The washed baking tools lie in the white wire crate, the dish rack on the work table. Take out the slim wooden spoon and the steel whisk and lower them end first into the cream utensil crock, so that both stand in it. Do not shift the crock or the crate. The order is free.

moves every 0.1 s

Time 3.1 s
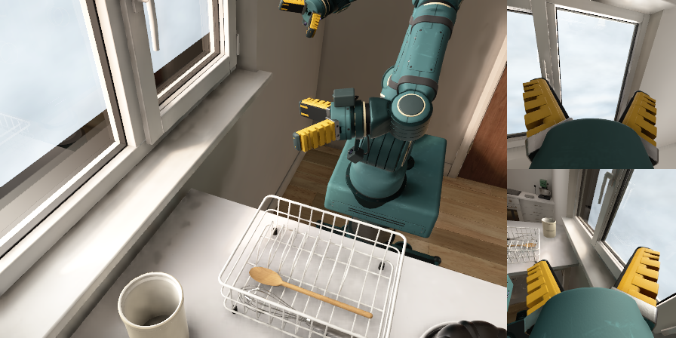C540 R533610555425510434437461567087e640566563 L525607410403520515483492402087e600564476

L500500500500500500497
L502506497499500498500
L505516491498501495490
L509528484497501491500e495495479
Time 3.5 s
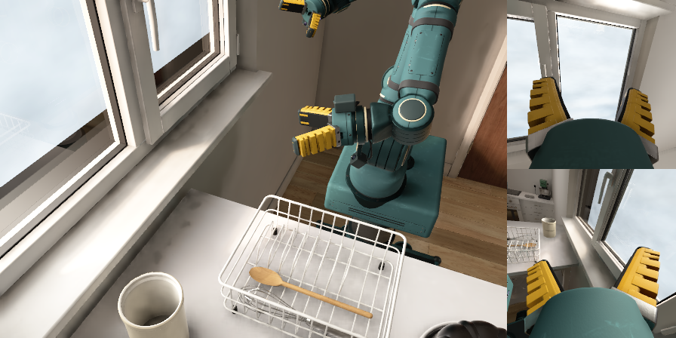C540 R533610555425510434437461567087e640566563 L526611408404524515482491402078e599563474

L511537479496502488493e490494473
L513544476495502485500e483494469
L514548473494502484492e477495466
L515550473493502483500e477497464
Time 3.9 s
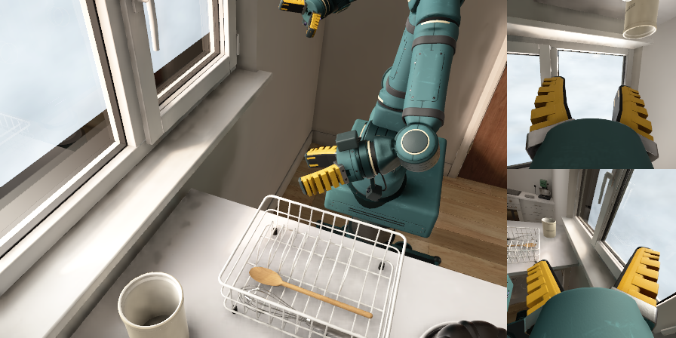C540 R533610555425510434437461567087e640566563 L532629398412544515477488403065e593561461

L515549473494502483491e478499464
L516549473494502483500e478501463
L516550472494502483492
L515549472493502484500
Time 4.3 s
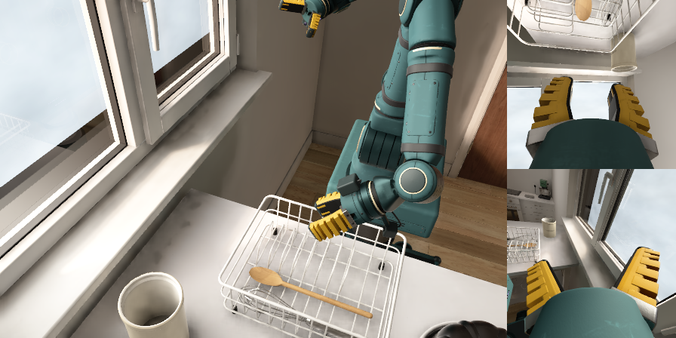C540 R533610555425510434437461567087e640566563 L538650387425565514471487405051e584561445

L515549472493502484493
L516548474494502484500
L515545476494502484495
L512537480495501487500
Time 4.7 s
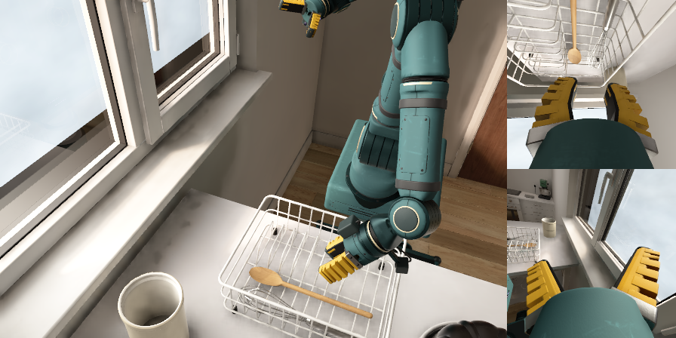C540 R533610555425510434437461567087e640566563 L545669377441580510465486407042e577565429

L509529484496501490500
L505517490497500494500
L502507496498500497500
hold
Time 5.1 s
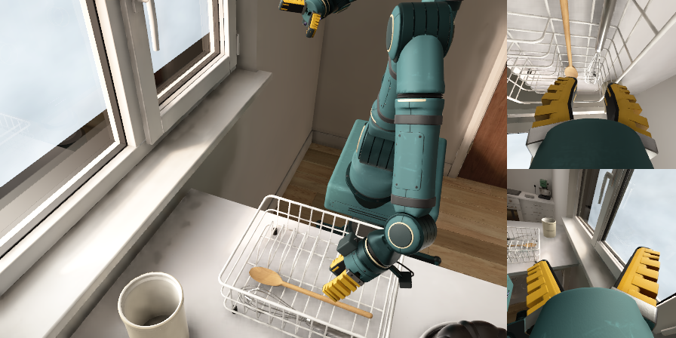C540 R533610555425510434437461567087e640566563 L547675373447585508463486408042e574568422

hold
L500502499
L499510498
L499520496
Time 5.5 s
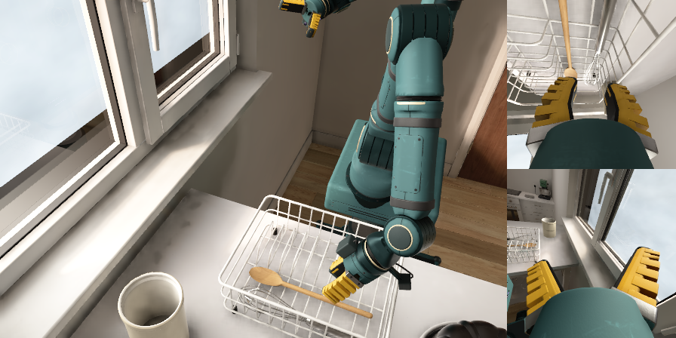C540 R533610555425510434437461567087e640566563 L547677373447585508463486408042e574568421

L498530494
L497536492500501500500
L497539492
L498539493
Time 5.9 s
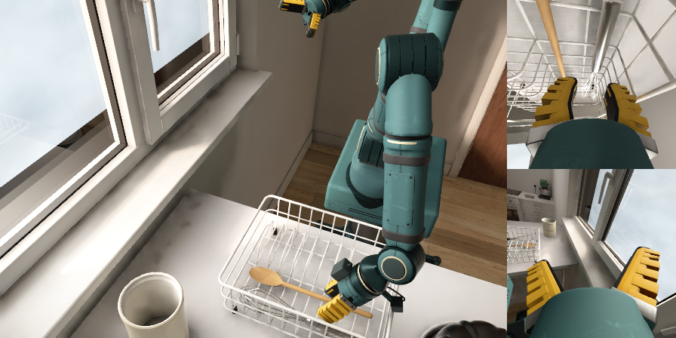C540 R533610555425510434437461567087e640566563 L546692370448585509462486408042e568576409

L499535496
L500529499e494519477
L500522500
L500515500
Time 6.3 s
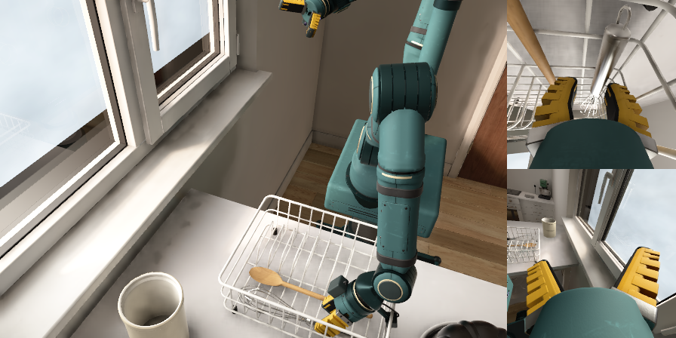C540 R533610555425510434437461567087e640566563 L545703369448585508463486408042e565584399

L500512500
L500509500
hold
L500502500
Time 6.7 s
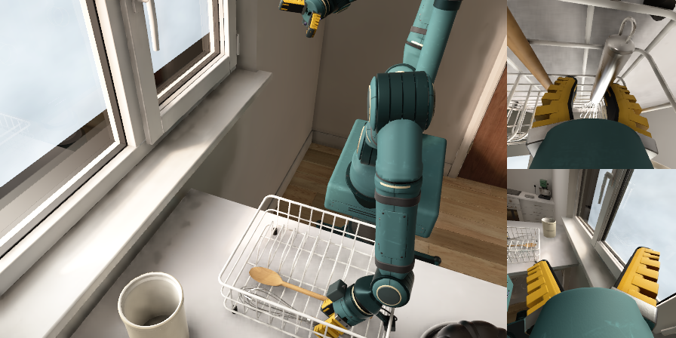C540 R533610555425510434437461567087e640566563 L545706369448585508463486408042e564587396

L500501500500500500460
L500501500500501500460
L500501500500501500460
hold
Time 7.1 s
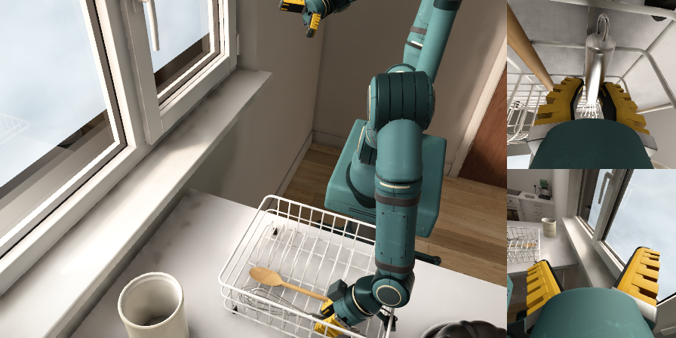C540 R533610555425510434437461567087e640566563 L546706369448585509462487409025e564587396

L499501499499500500476
hold
hold
hold
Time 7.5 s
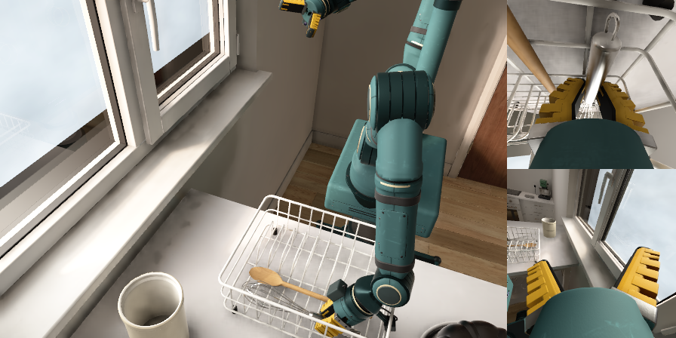C540 R533610555425510434437461567087e640566563 L546706369448585509462486409018e564586396

L500495501
L500488502
L501476503
L502465505
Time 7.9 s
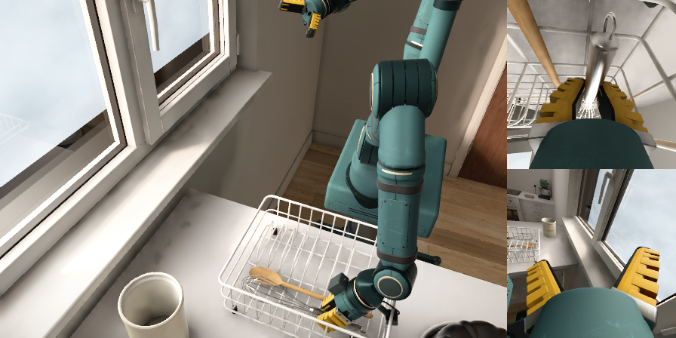C540 R533610555425510434437461567087e640566563 L546700370448585508462486409017e565583400

L502455505
L501449505500500499500
L495449500497501496500
L486449494494503493500
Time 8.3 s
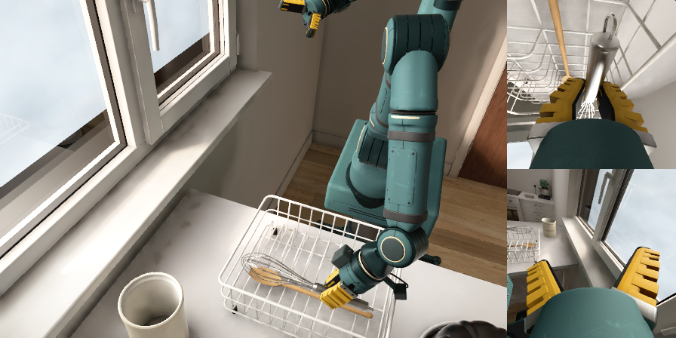C540 R533610555425510434437461567087e640566563 L545679371451587506461485409017e571571416

L478453488492504490500
L473456484491505488500
L470458482489505487500
L468459483489505487500
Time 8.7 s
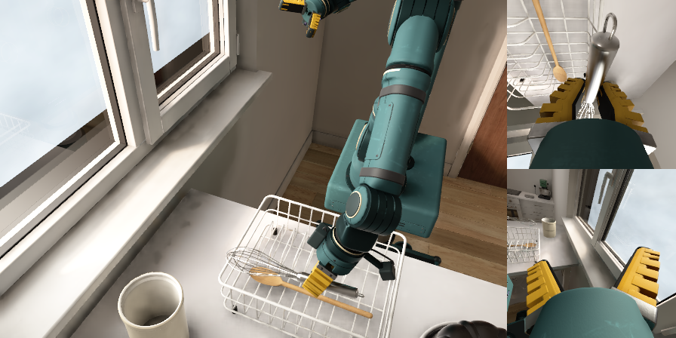C540 R533610555425510434437461567087e640566563 L536663365465594499452481414017e576565428

L467459485489505487500
L467461487489505487500
L464463487488505487500
L462467489488505486500
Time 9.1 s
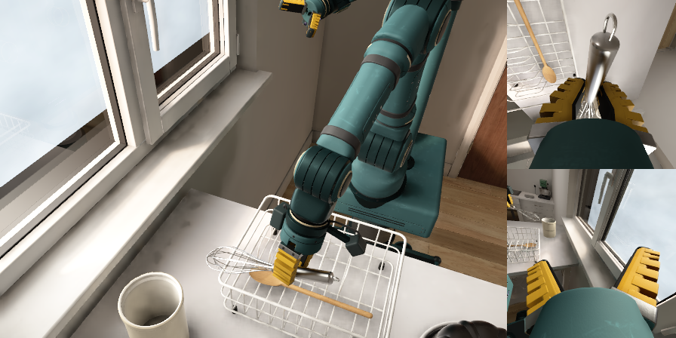C540 R533610555425510434437461567087e640566563 L520645358485598484441478422017e574565430

L460471490488505486500
L459474491488505486500
L458476492488505486500
L458478494489505487500
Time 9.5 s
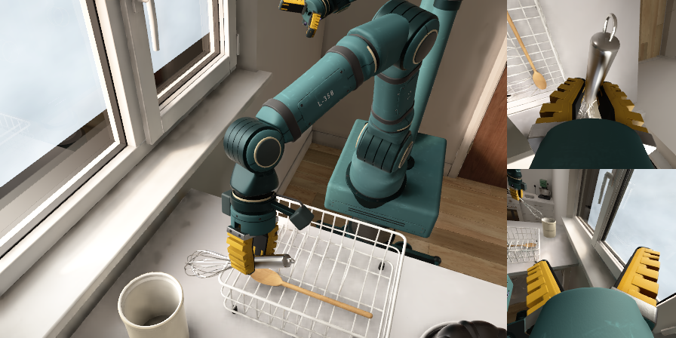C540 R533610555425510434437461567087e640566563 L503635355503595469432479430017e567569423

L457480496488506487500
L455481497488506486500
L454484498488505486500e463527477
L454486498488505486500
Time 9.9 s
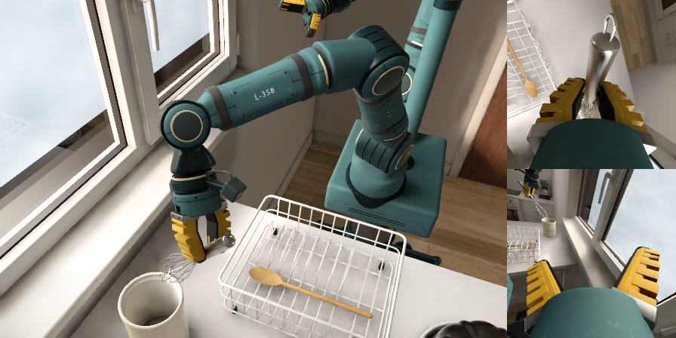C540 R533610555425510434437461567087e640566563 L487628354516588455424483438017e554577413

L457489498489505487500
L460491501490505488500
L466493502491504490500
L475495501493504492500
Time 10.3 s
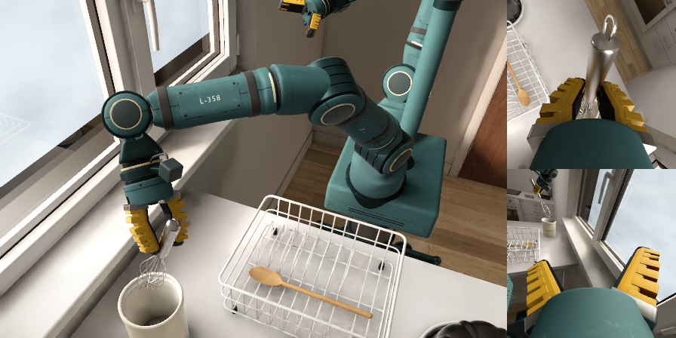C540 R533610555425510434437461567087e640566563 L469623353528576442417488445017e537590410

L487497500
hold
hold
hold
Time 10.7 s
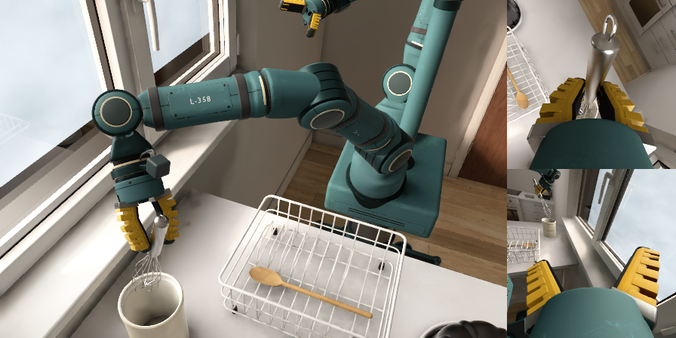C540 R533610555425510434437461567087e640566563 L468623353529575440416489447017e533593410

L498510500500500499500
L497521501500501499500
L496534503
L497540504
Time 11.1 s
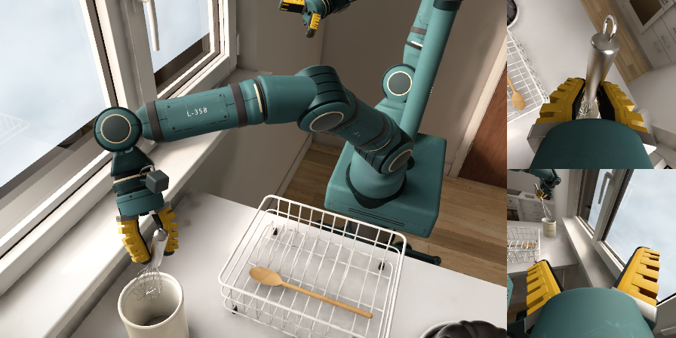C540 R533610555425510434437461567087e640566563 L467630354529574440415490447017e533593410

L497545504e497508492
L496546503
L496546503
L496545504
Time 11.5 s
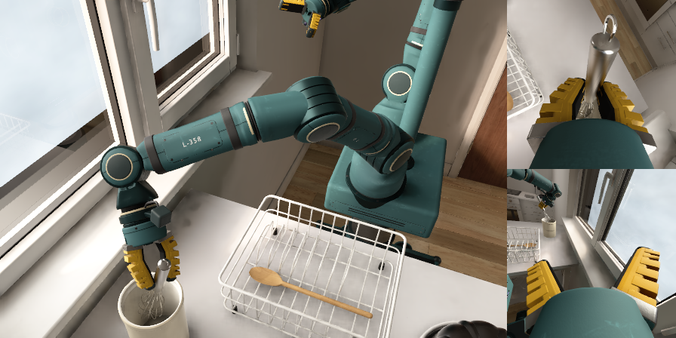C540 R533610555425510434437461567087e640566563 L465649355529574440416490447017e531597407

L497541504
L497537503
L498528502
L499519501
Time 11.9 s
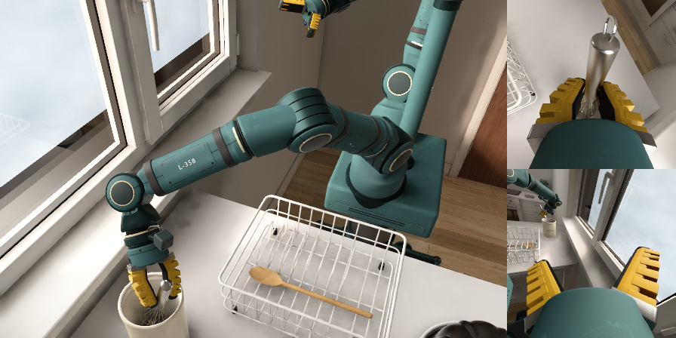C540 R533610555425510434437461567087e640566563 L464665356529574440416490447017e528602406

L500511501
L500508501
hold
L499502500
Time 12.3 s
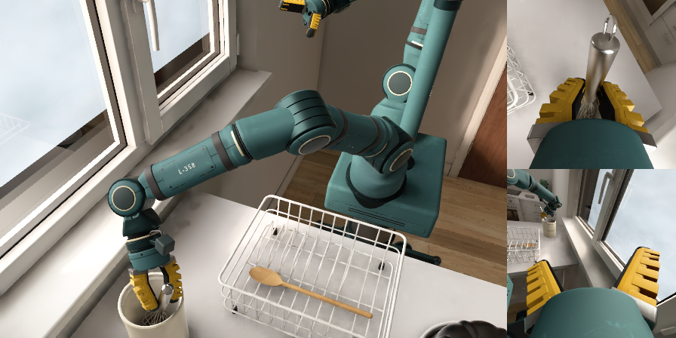C540 R533610555425510434437461567087e640566563 L464668356529574440415490447017e527603405

hold
hold
L500500500
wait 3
L500500500500500500527
hold
hold
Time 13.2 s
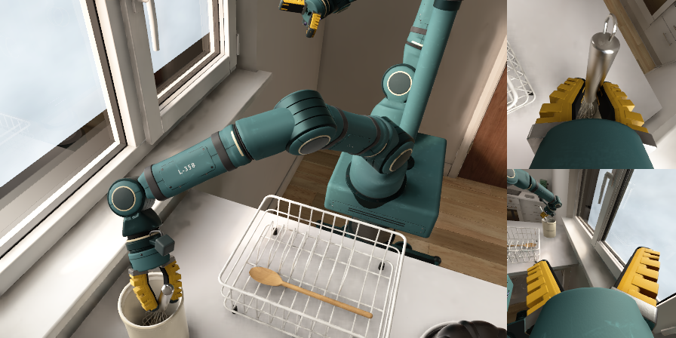C540 R533610555425510434437461567087e640566563 L464668356529574440415490447017e527603405

hold
hold
hold
L499500500
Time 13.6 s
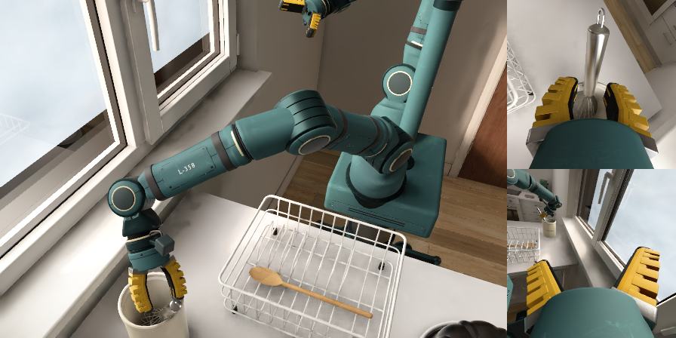C540 R533610555425510434437461567087e640566563 L464668356529574440415490448040e527603405

L496496508
L493492517
L493487528502499501500
L498484533505498504500
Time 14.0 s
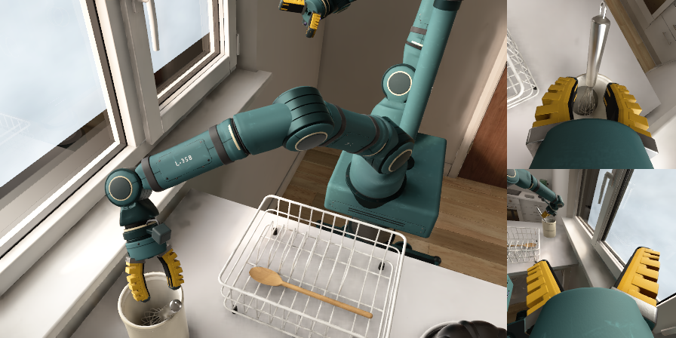C540 R533610555425510434437461567087e640566563 L462665362529575440416490447040e526602408

L512489526508497508500
L528499515511495511500
L538507506514494513500
L539508504514494514503
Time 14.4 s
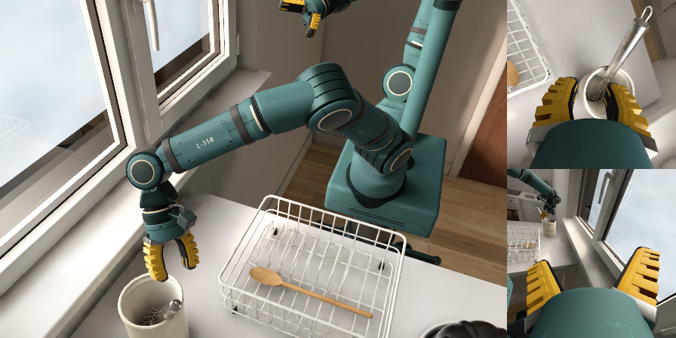C540 R533610555425510434437461567087e640566563 L468663370522584451420486442040e538590408

L539508504514494514500
L540508504514494514500
L540508503515494514500
L539508503515494514500
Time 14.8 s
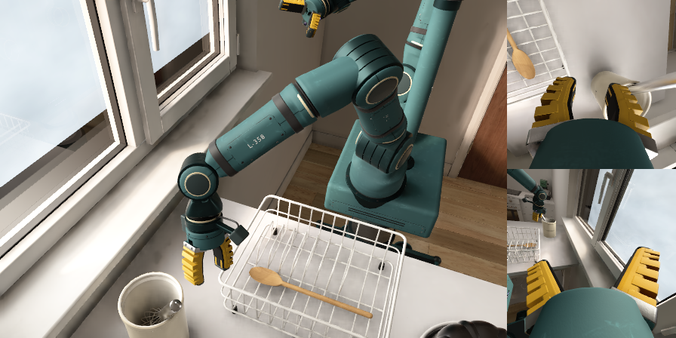C540 R533610555425510434436461567087e640566563 L484666372507595469428483433045e553579411

L539507504514494514500
L539507504514494513500
L539507504514494513500
L538508504514494513500
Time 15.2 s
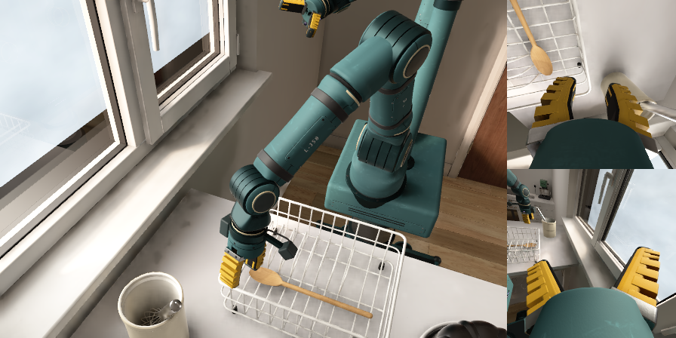C540 R533610555425510434437461567087e640566563 L502670374487599490438484423045e564572418

L540508504514494514500
L540508504514494514503
L538507504514494514500
L537508504514495514504
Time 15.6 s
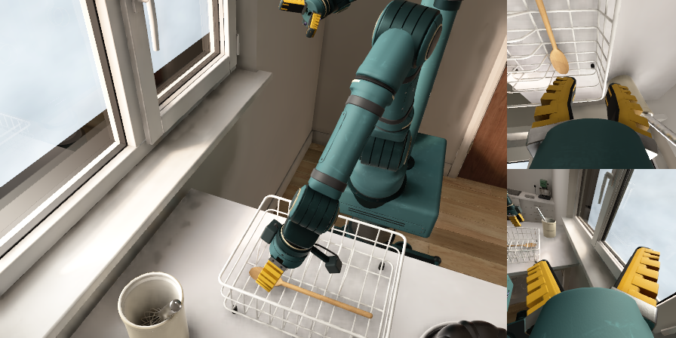C540 R533610555425510434437461567087e640566563 L518673376468595506449488415045e569568423

L538508503514495514500
L538508503514494514505
L536506504513494514500
L533506504511495513500
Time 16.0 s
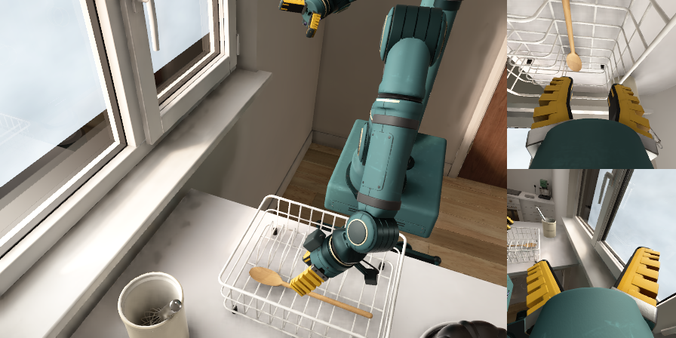C540 R533610555425510434437461567087e640566563 L534676378449584519458495409051e571569420

L527505503509496510500
L521505502508497507500
L512503501505499504500
L505501500502500502500
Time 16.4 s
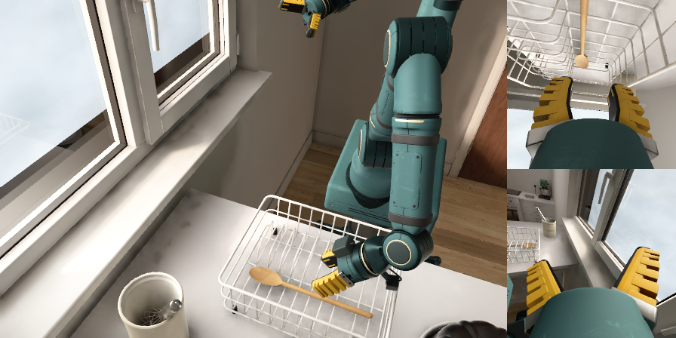C540 R533610555425510434437461567087e640566563 L543678379438575525462500407051e572572415

hold
L500500501
L500501501
L500508501
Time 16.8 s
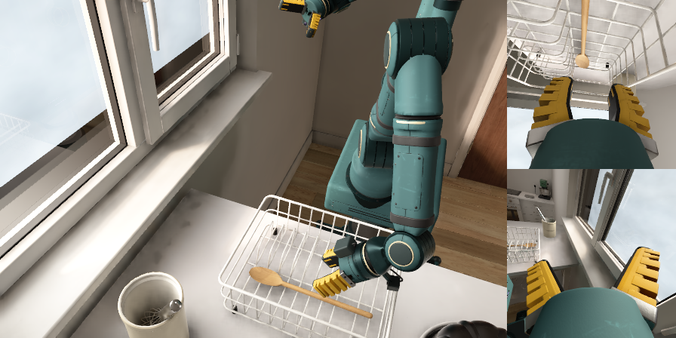C540 R533610555425510434437461567087e640566563 L543678379438574525462500407051e572572415

L500517501
L500527501e500513478
L500534501
L501537501
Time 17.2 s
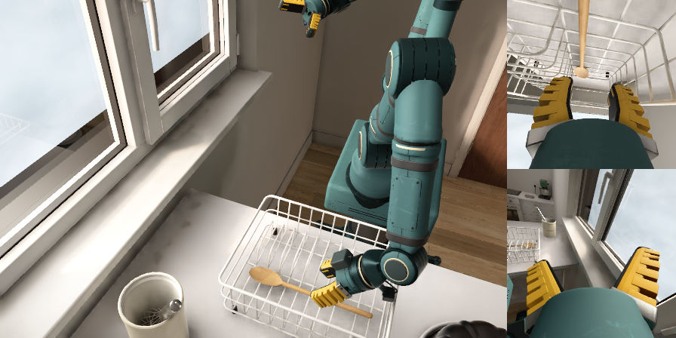C540 R533610555425510434437461567087e640566563 L543688380438574525462500407051e572577406

L501536501
L501532501
L500527500
L500522500
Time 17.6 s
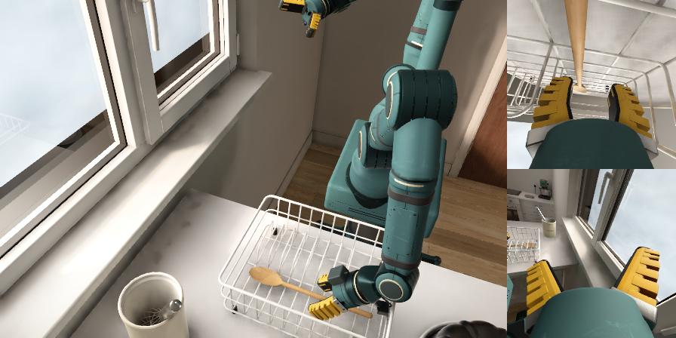C540 R533610555425510434437461567087e640566563 L543702380438574525462500407051e571585396

L500516500
L500511500
L500508500
L500505500
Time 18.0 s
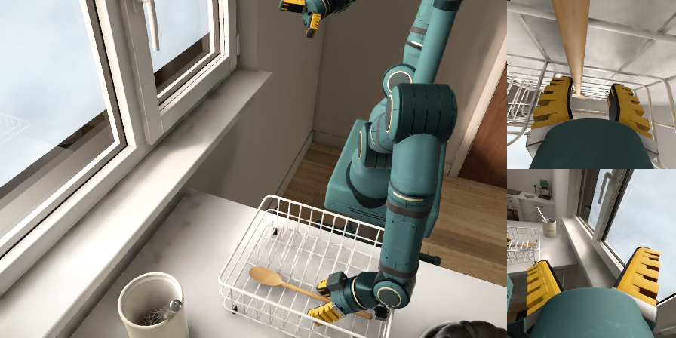C540 R533610555425510434437461567087e640566563 L543707380438574525462500407051e571589391

hold
L500501500500501500500
L500500500500501500490
L500500500500500500467
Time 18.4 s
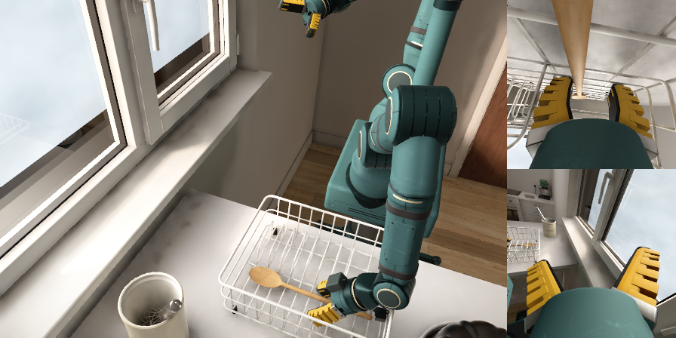C540 R533610555425510434437461567087e640566563 L543707380438574526461500408051e571590391

hold
hold
hold
hold
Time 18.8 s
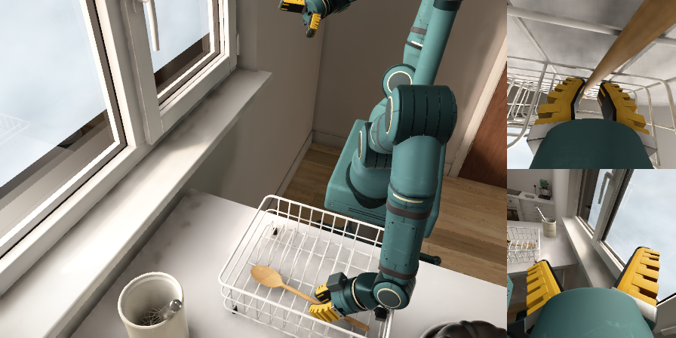C540 R533610555425510434437461567087e640566563 L543707380438574526462500408021e571590391

hold
L500501500500503500500
L500501500500508500500
L500501500500511500500
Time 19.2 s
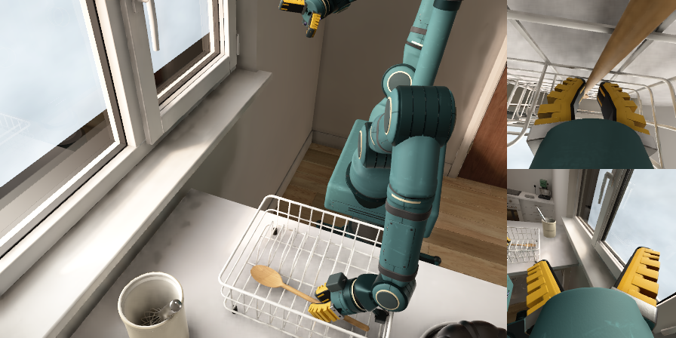C540 R533610555425510434437461567087e640566563 L543707380439574529457500410020e571590391

L500501500500511500500
L500504500500507500500
L500507500
L500508500500501500490
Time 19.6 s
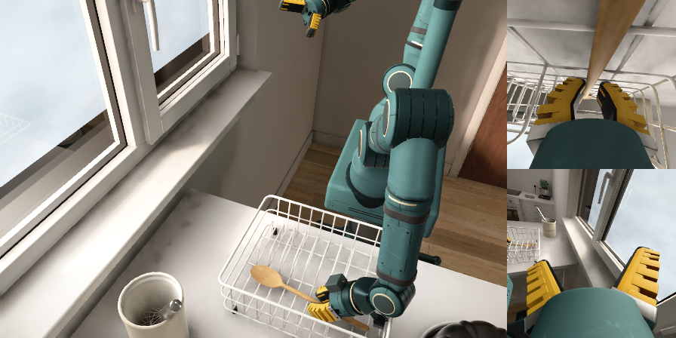C540 R533610555425509434437461567087e640566563 L543707380442574534449500414020e570591390

L500508499500501499490e503505495
L500508499499501499490
hold
hold
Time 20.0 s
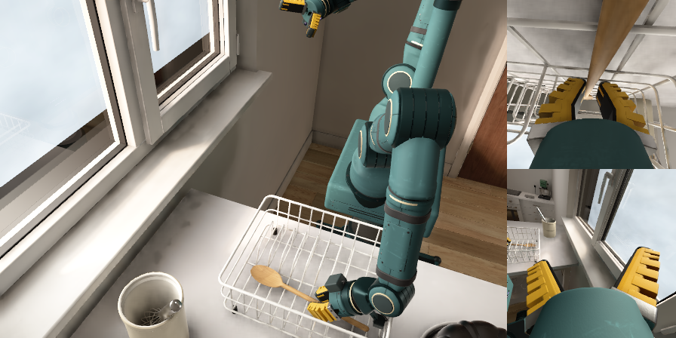C540 R533611555425509434437461567087e640566563 L543707380443574535448500414015e571591390

L500508499500501500493
hold
L500507500500500500497
hold
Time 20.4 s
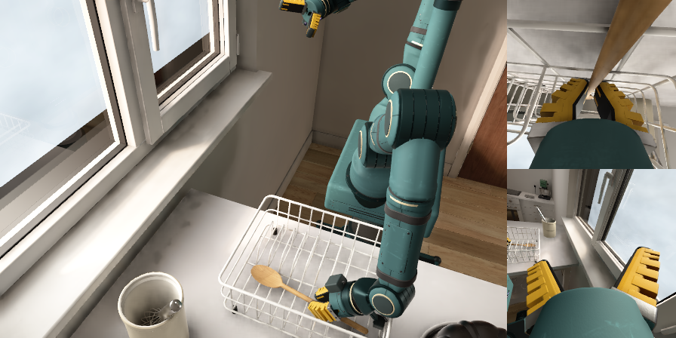C540 R533611555425510434437461567087e640566563 L543707380442574535448500414008e571591390

hold
L500506499
L500504499
L500502499
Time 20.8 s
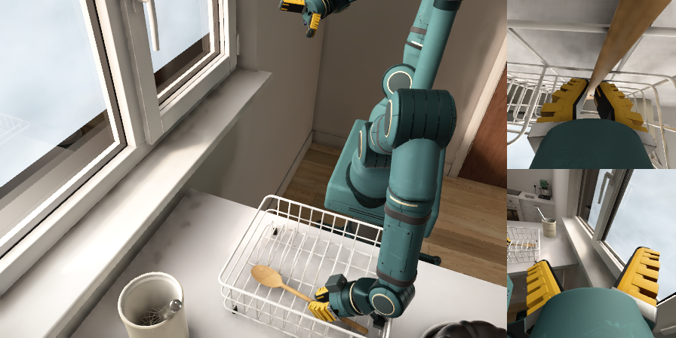C540 R533610555425510434437461567087e640566563 L543707380442574535448500414008e571591390

L500500499
L500494499
L500486500
L499474500
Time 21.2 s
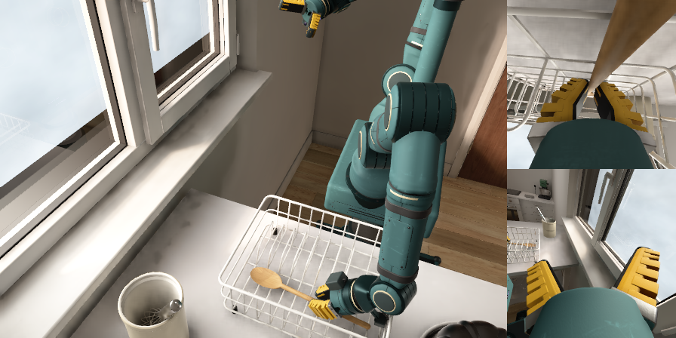C540 R533610555425510434437461567087e640566563 L543704380443574535448500414008e571589392

L499464500
L499453499
L500447499
L497445497499501499500
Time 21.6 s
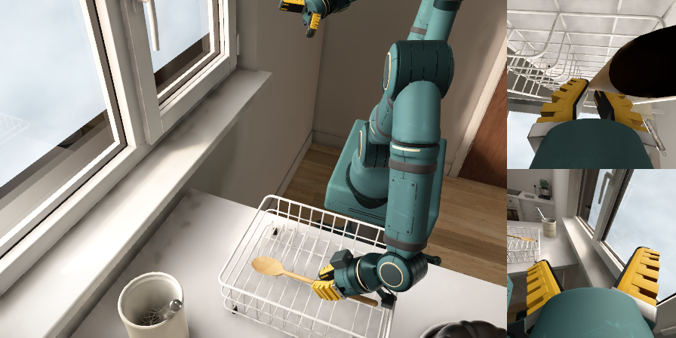C540 R533610555425510434437461567087e640566563 L543684380443575534448500414008e571577406

L492446494497503499500
L483450488493506497500
L474458484490509496500
L467461480487512495500
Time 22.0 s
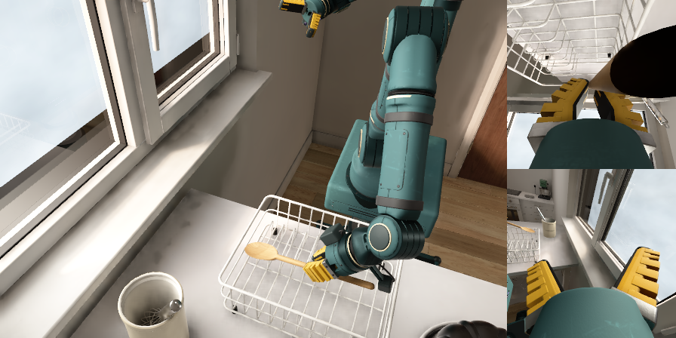C540 R533610555425510434437461567087e640566563 L535664374450581531440493420008e572569420

L467465479486512494500
L466466479485512494500
L465466481485512494500
L465468485486511494500
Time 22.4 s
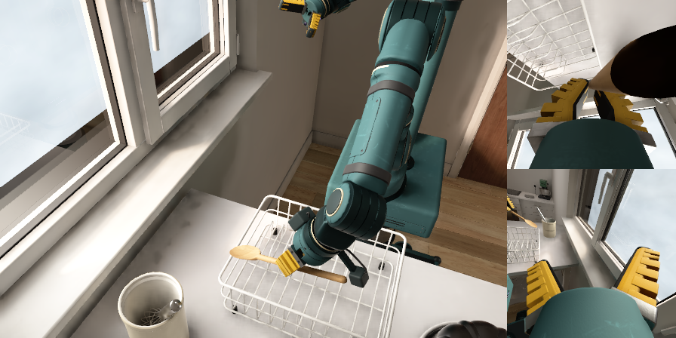C540 R533610555425510434437461567087e640566563 L522650366463591520426485434008e571568424

L464468486485511494500
L464469488485512495500
L464470488485512495500
L464474490486512494500
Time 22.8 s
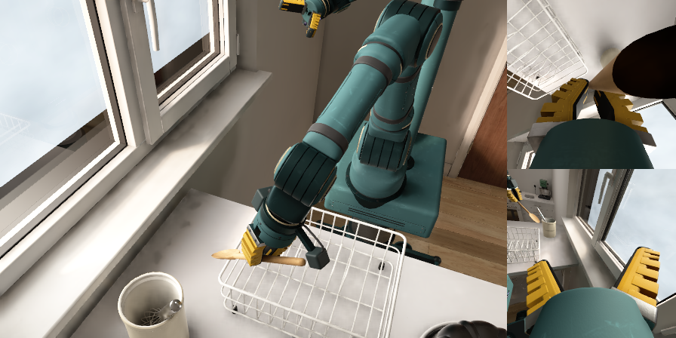C540 R533610555425510434437461567087e640566563 L507637360473596506415480451008e569568423

L464479492486511494500
L464483494485511494500
L464485496485512494500
L464486497485512494500
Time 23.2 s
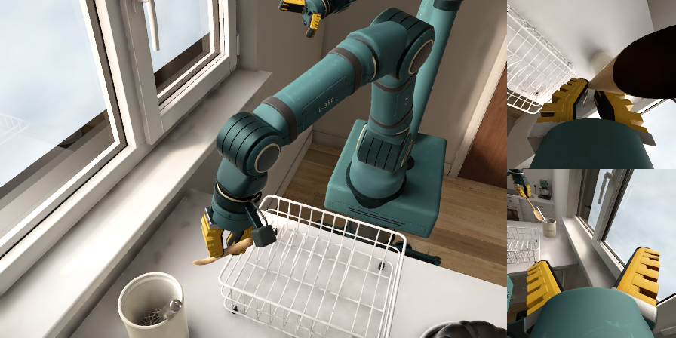C540 R533610555425510434437461567087e640566563 L492630358482598490407480470008e565571418

L464488497485512495500
L465490499485512495500
L466492501485512494500e483512488
L467493502486511494500
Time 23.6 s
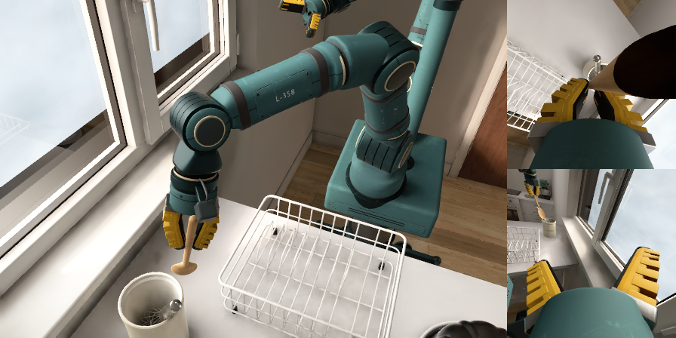C540 R533610555425510434437461567087e640566563 L478626357488595473402485490008e558576414

L467494501485512494500
L466496503485512494500
L468497505485512494500
L469499506485512494500
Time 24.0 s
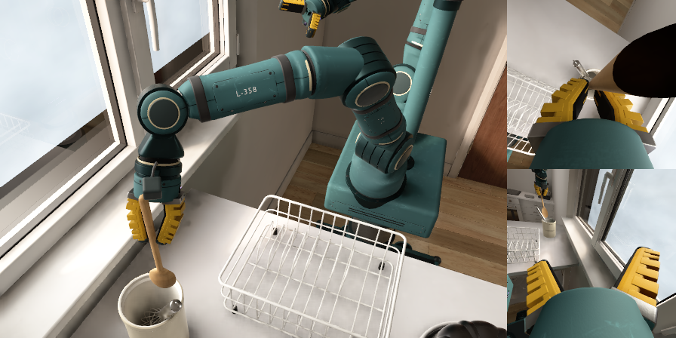C540 R533610555425510434437461567087e640566563 L465625358490589456401494510008e549581411

L470500506485512494500
L473502505486511495500
L475502505487510495500
L480501504490508496500
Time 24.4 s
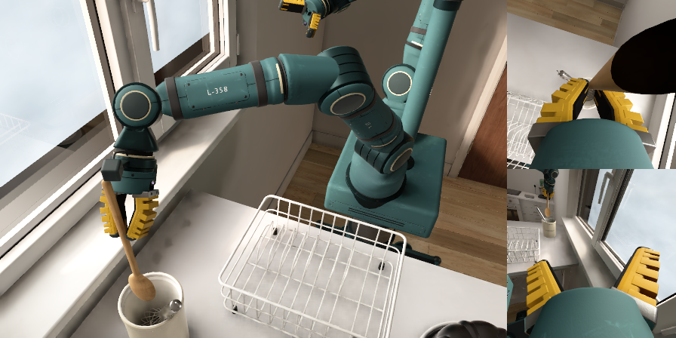C540 R533610555425510434437461567087e640566563 L454625360489580441403505524008e541586411

L485501504493506497500
L493501502496504499500
hold
L501499499499500500500
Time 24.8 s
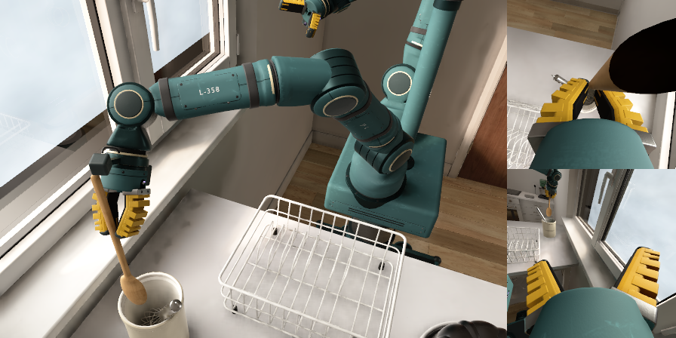C540 R533610555425510434437461567087e640566563 L451626361488577438405508529008e539587412

hold
hold
L500510500502500500500
L500520500503500499500
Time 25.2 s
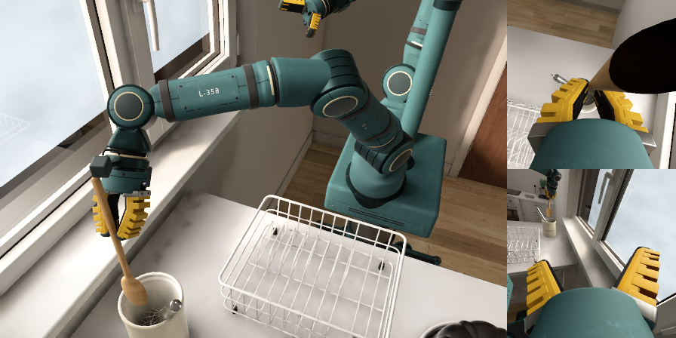C540 R533610555425510434437461567087e640566563 L451628361488578439404508528008e539587412

L500533499
L499540499e498507492
L499544499e497508491
L500543500e496509493
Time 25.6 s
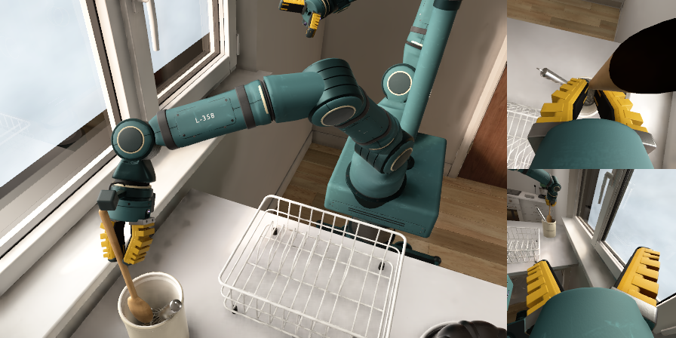C540 R533610555425510434437461567087e640566563 L451642360489579439404509528008e537590409

L500544500e494510494
L500543500
L500539499
L500534500
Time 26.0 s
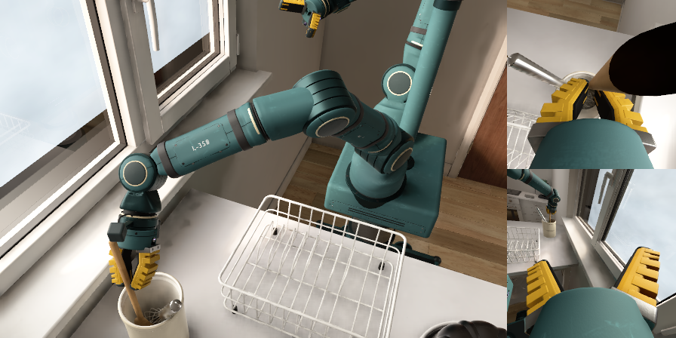C540 R533610555425510434437461567087e640566563 L451659360489579439405509528008e534594407

L500525500
L500517500
L500512500
L500508500
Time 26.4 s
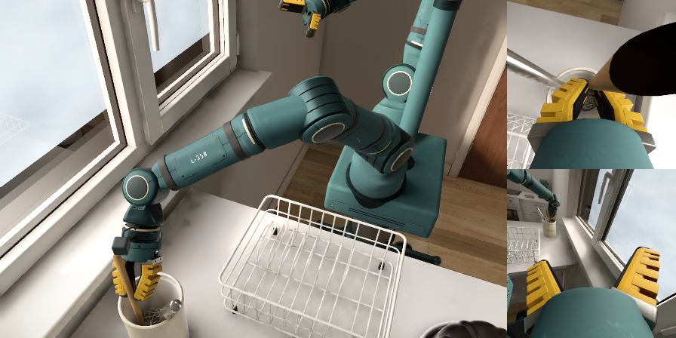C540 R533610555425510434437461567087e640566563 L451668360489579440405509528008e533597406

hold
L500501500
L500500500
hold
L500500500500500500520
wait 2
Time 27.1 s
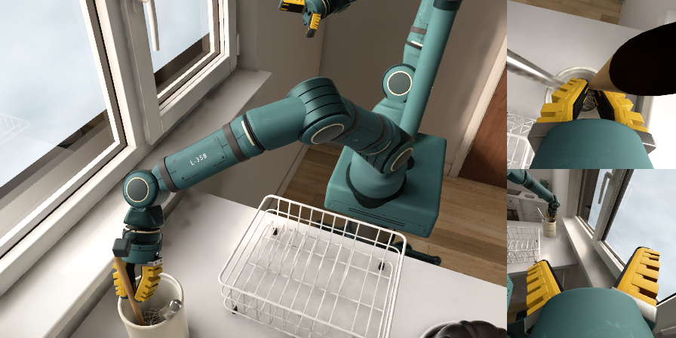C540 R533610555425510434437461567087e640566563 L451669360489579440405509528008e532597406

hold
hold
hold
L500499502
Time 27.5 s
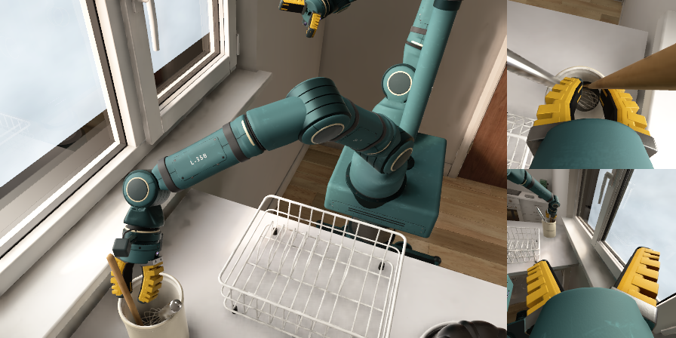C540 R533610555425510434437461567087e640566563 L451669360489579440405509528028e532597406

L502495509
L504489519
L506481530
L507476537500500500503
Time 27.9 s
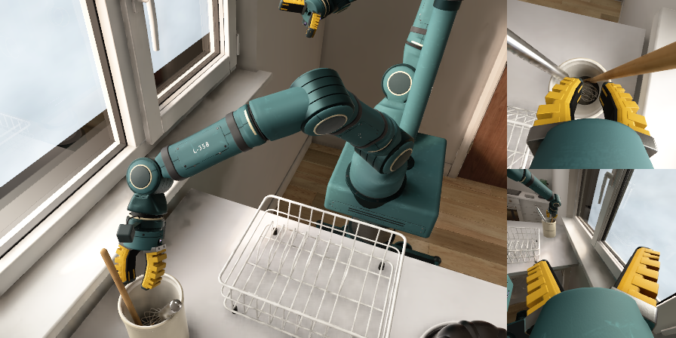C540 R533610555425510434437461567087e640566563 L452665367489579439405508529028e534593409

L508473541e513480513
L509471543500499500529e514480513
L509471541
L507473538500500500519
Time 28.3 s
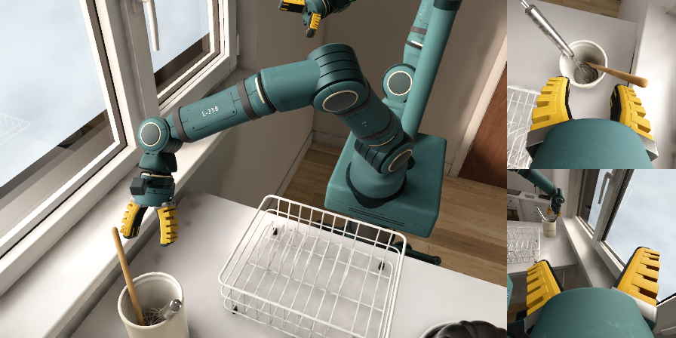C540 R533610555425510434437461567087e640566563 L455653384489579439404508528058e540584414

L506478531
L504484523
L503492512
L501498504
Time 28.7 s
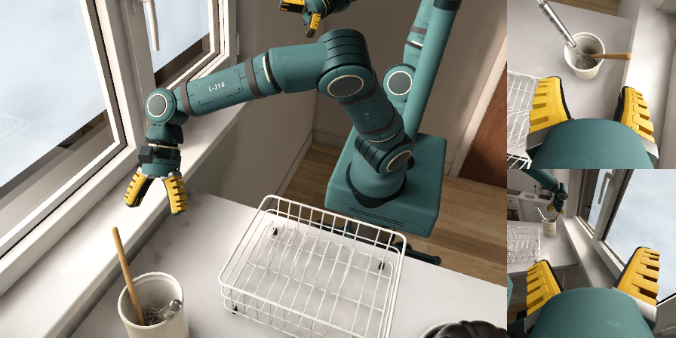C540 R533610555425510434437461567087e640566563 L457646394488579439405508529071e542581418

hold
hold
hold
hold
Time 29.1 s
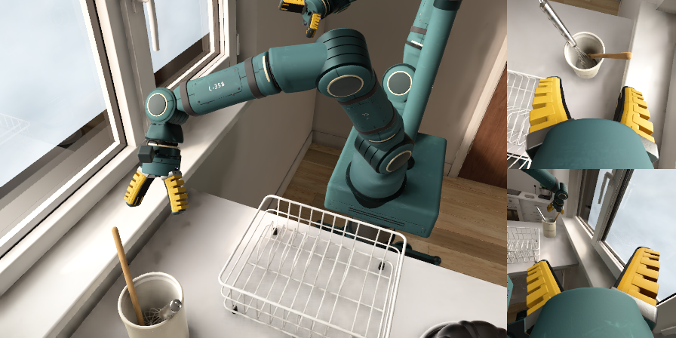C540 R533610555425510434437461567087e640566563 L457646394489579439404508529071e542581418

hold
hold
hold
hold
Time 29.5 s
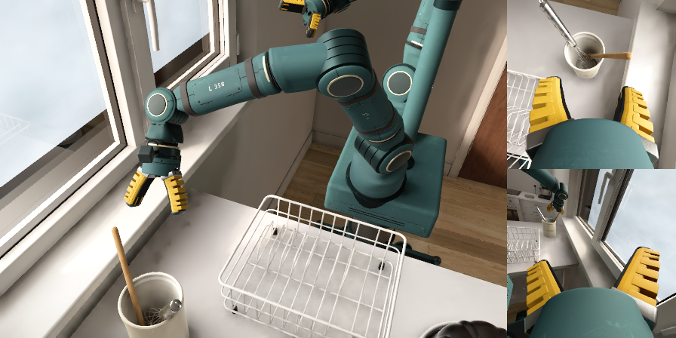C540 R533610555425510434437461567087e640566563 L457646394489579439404508529071e542581418

done
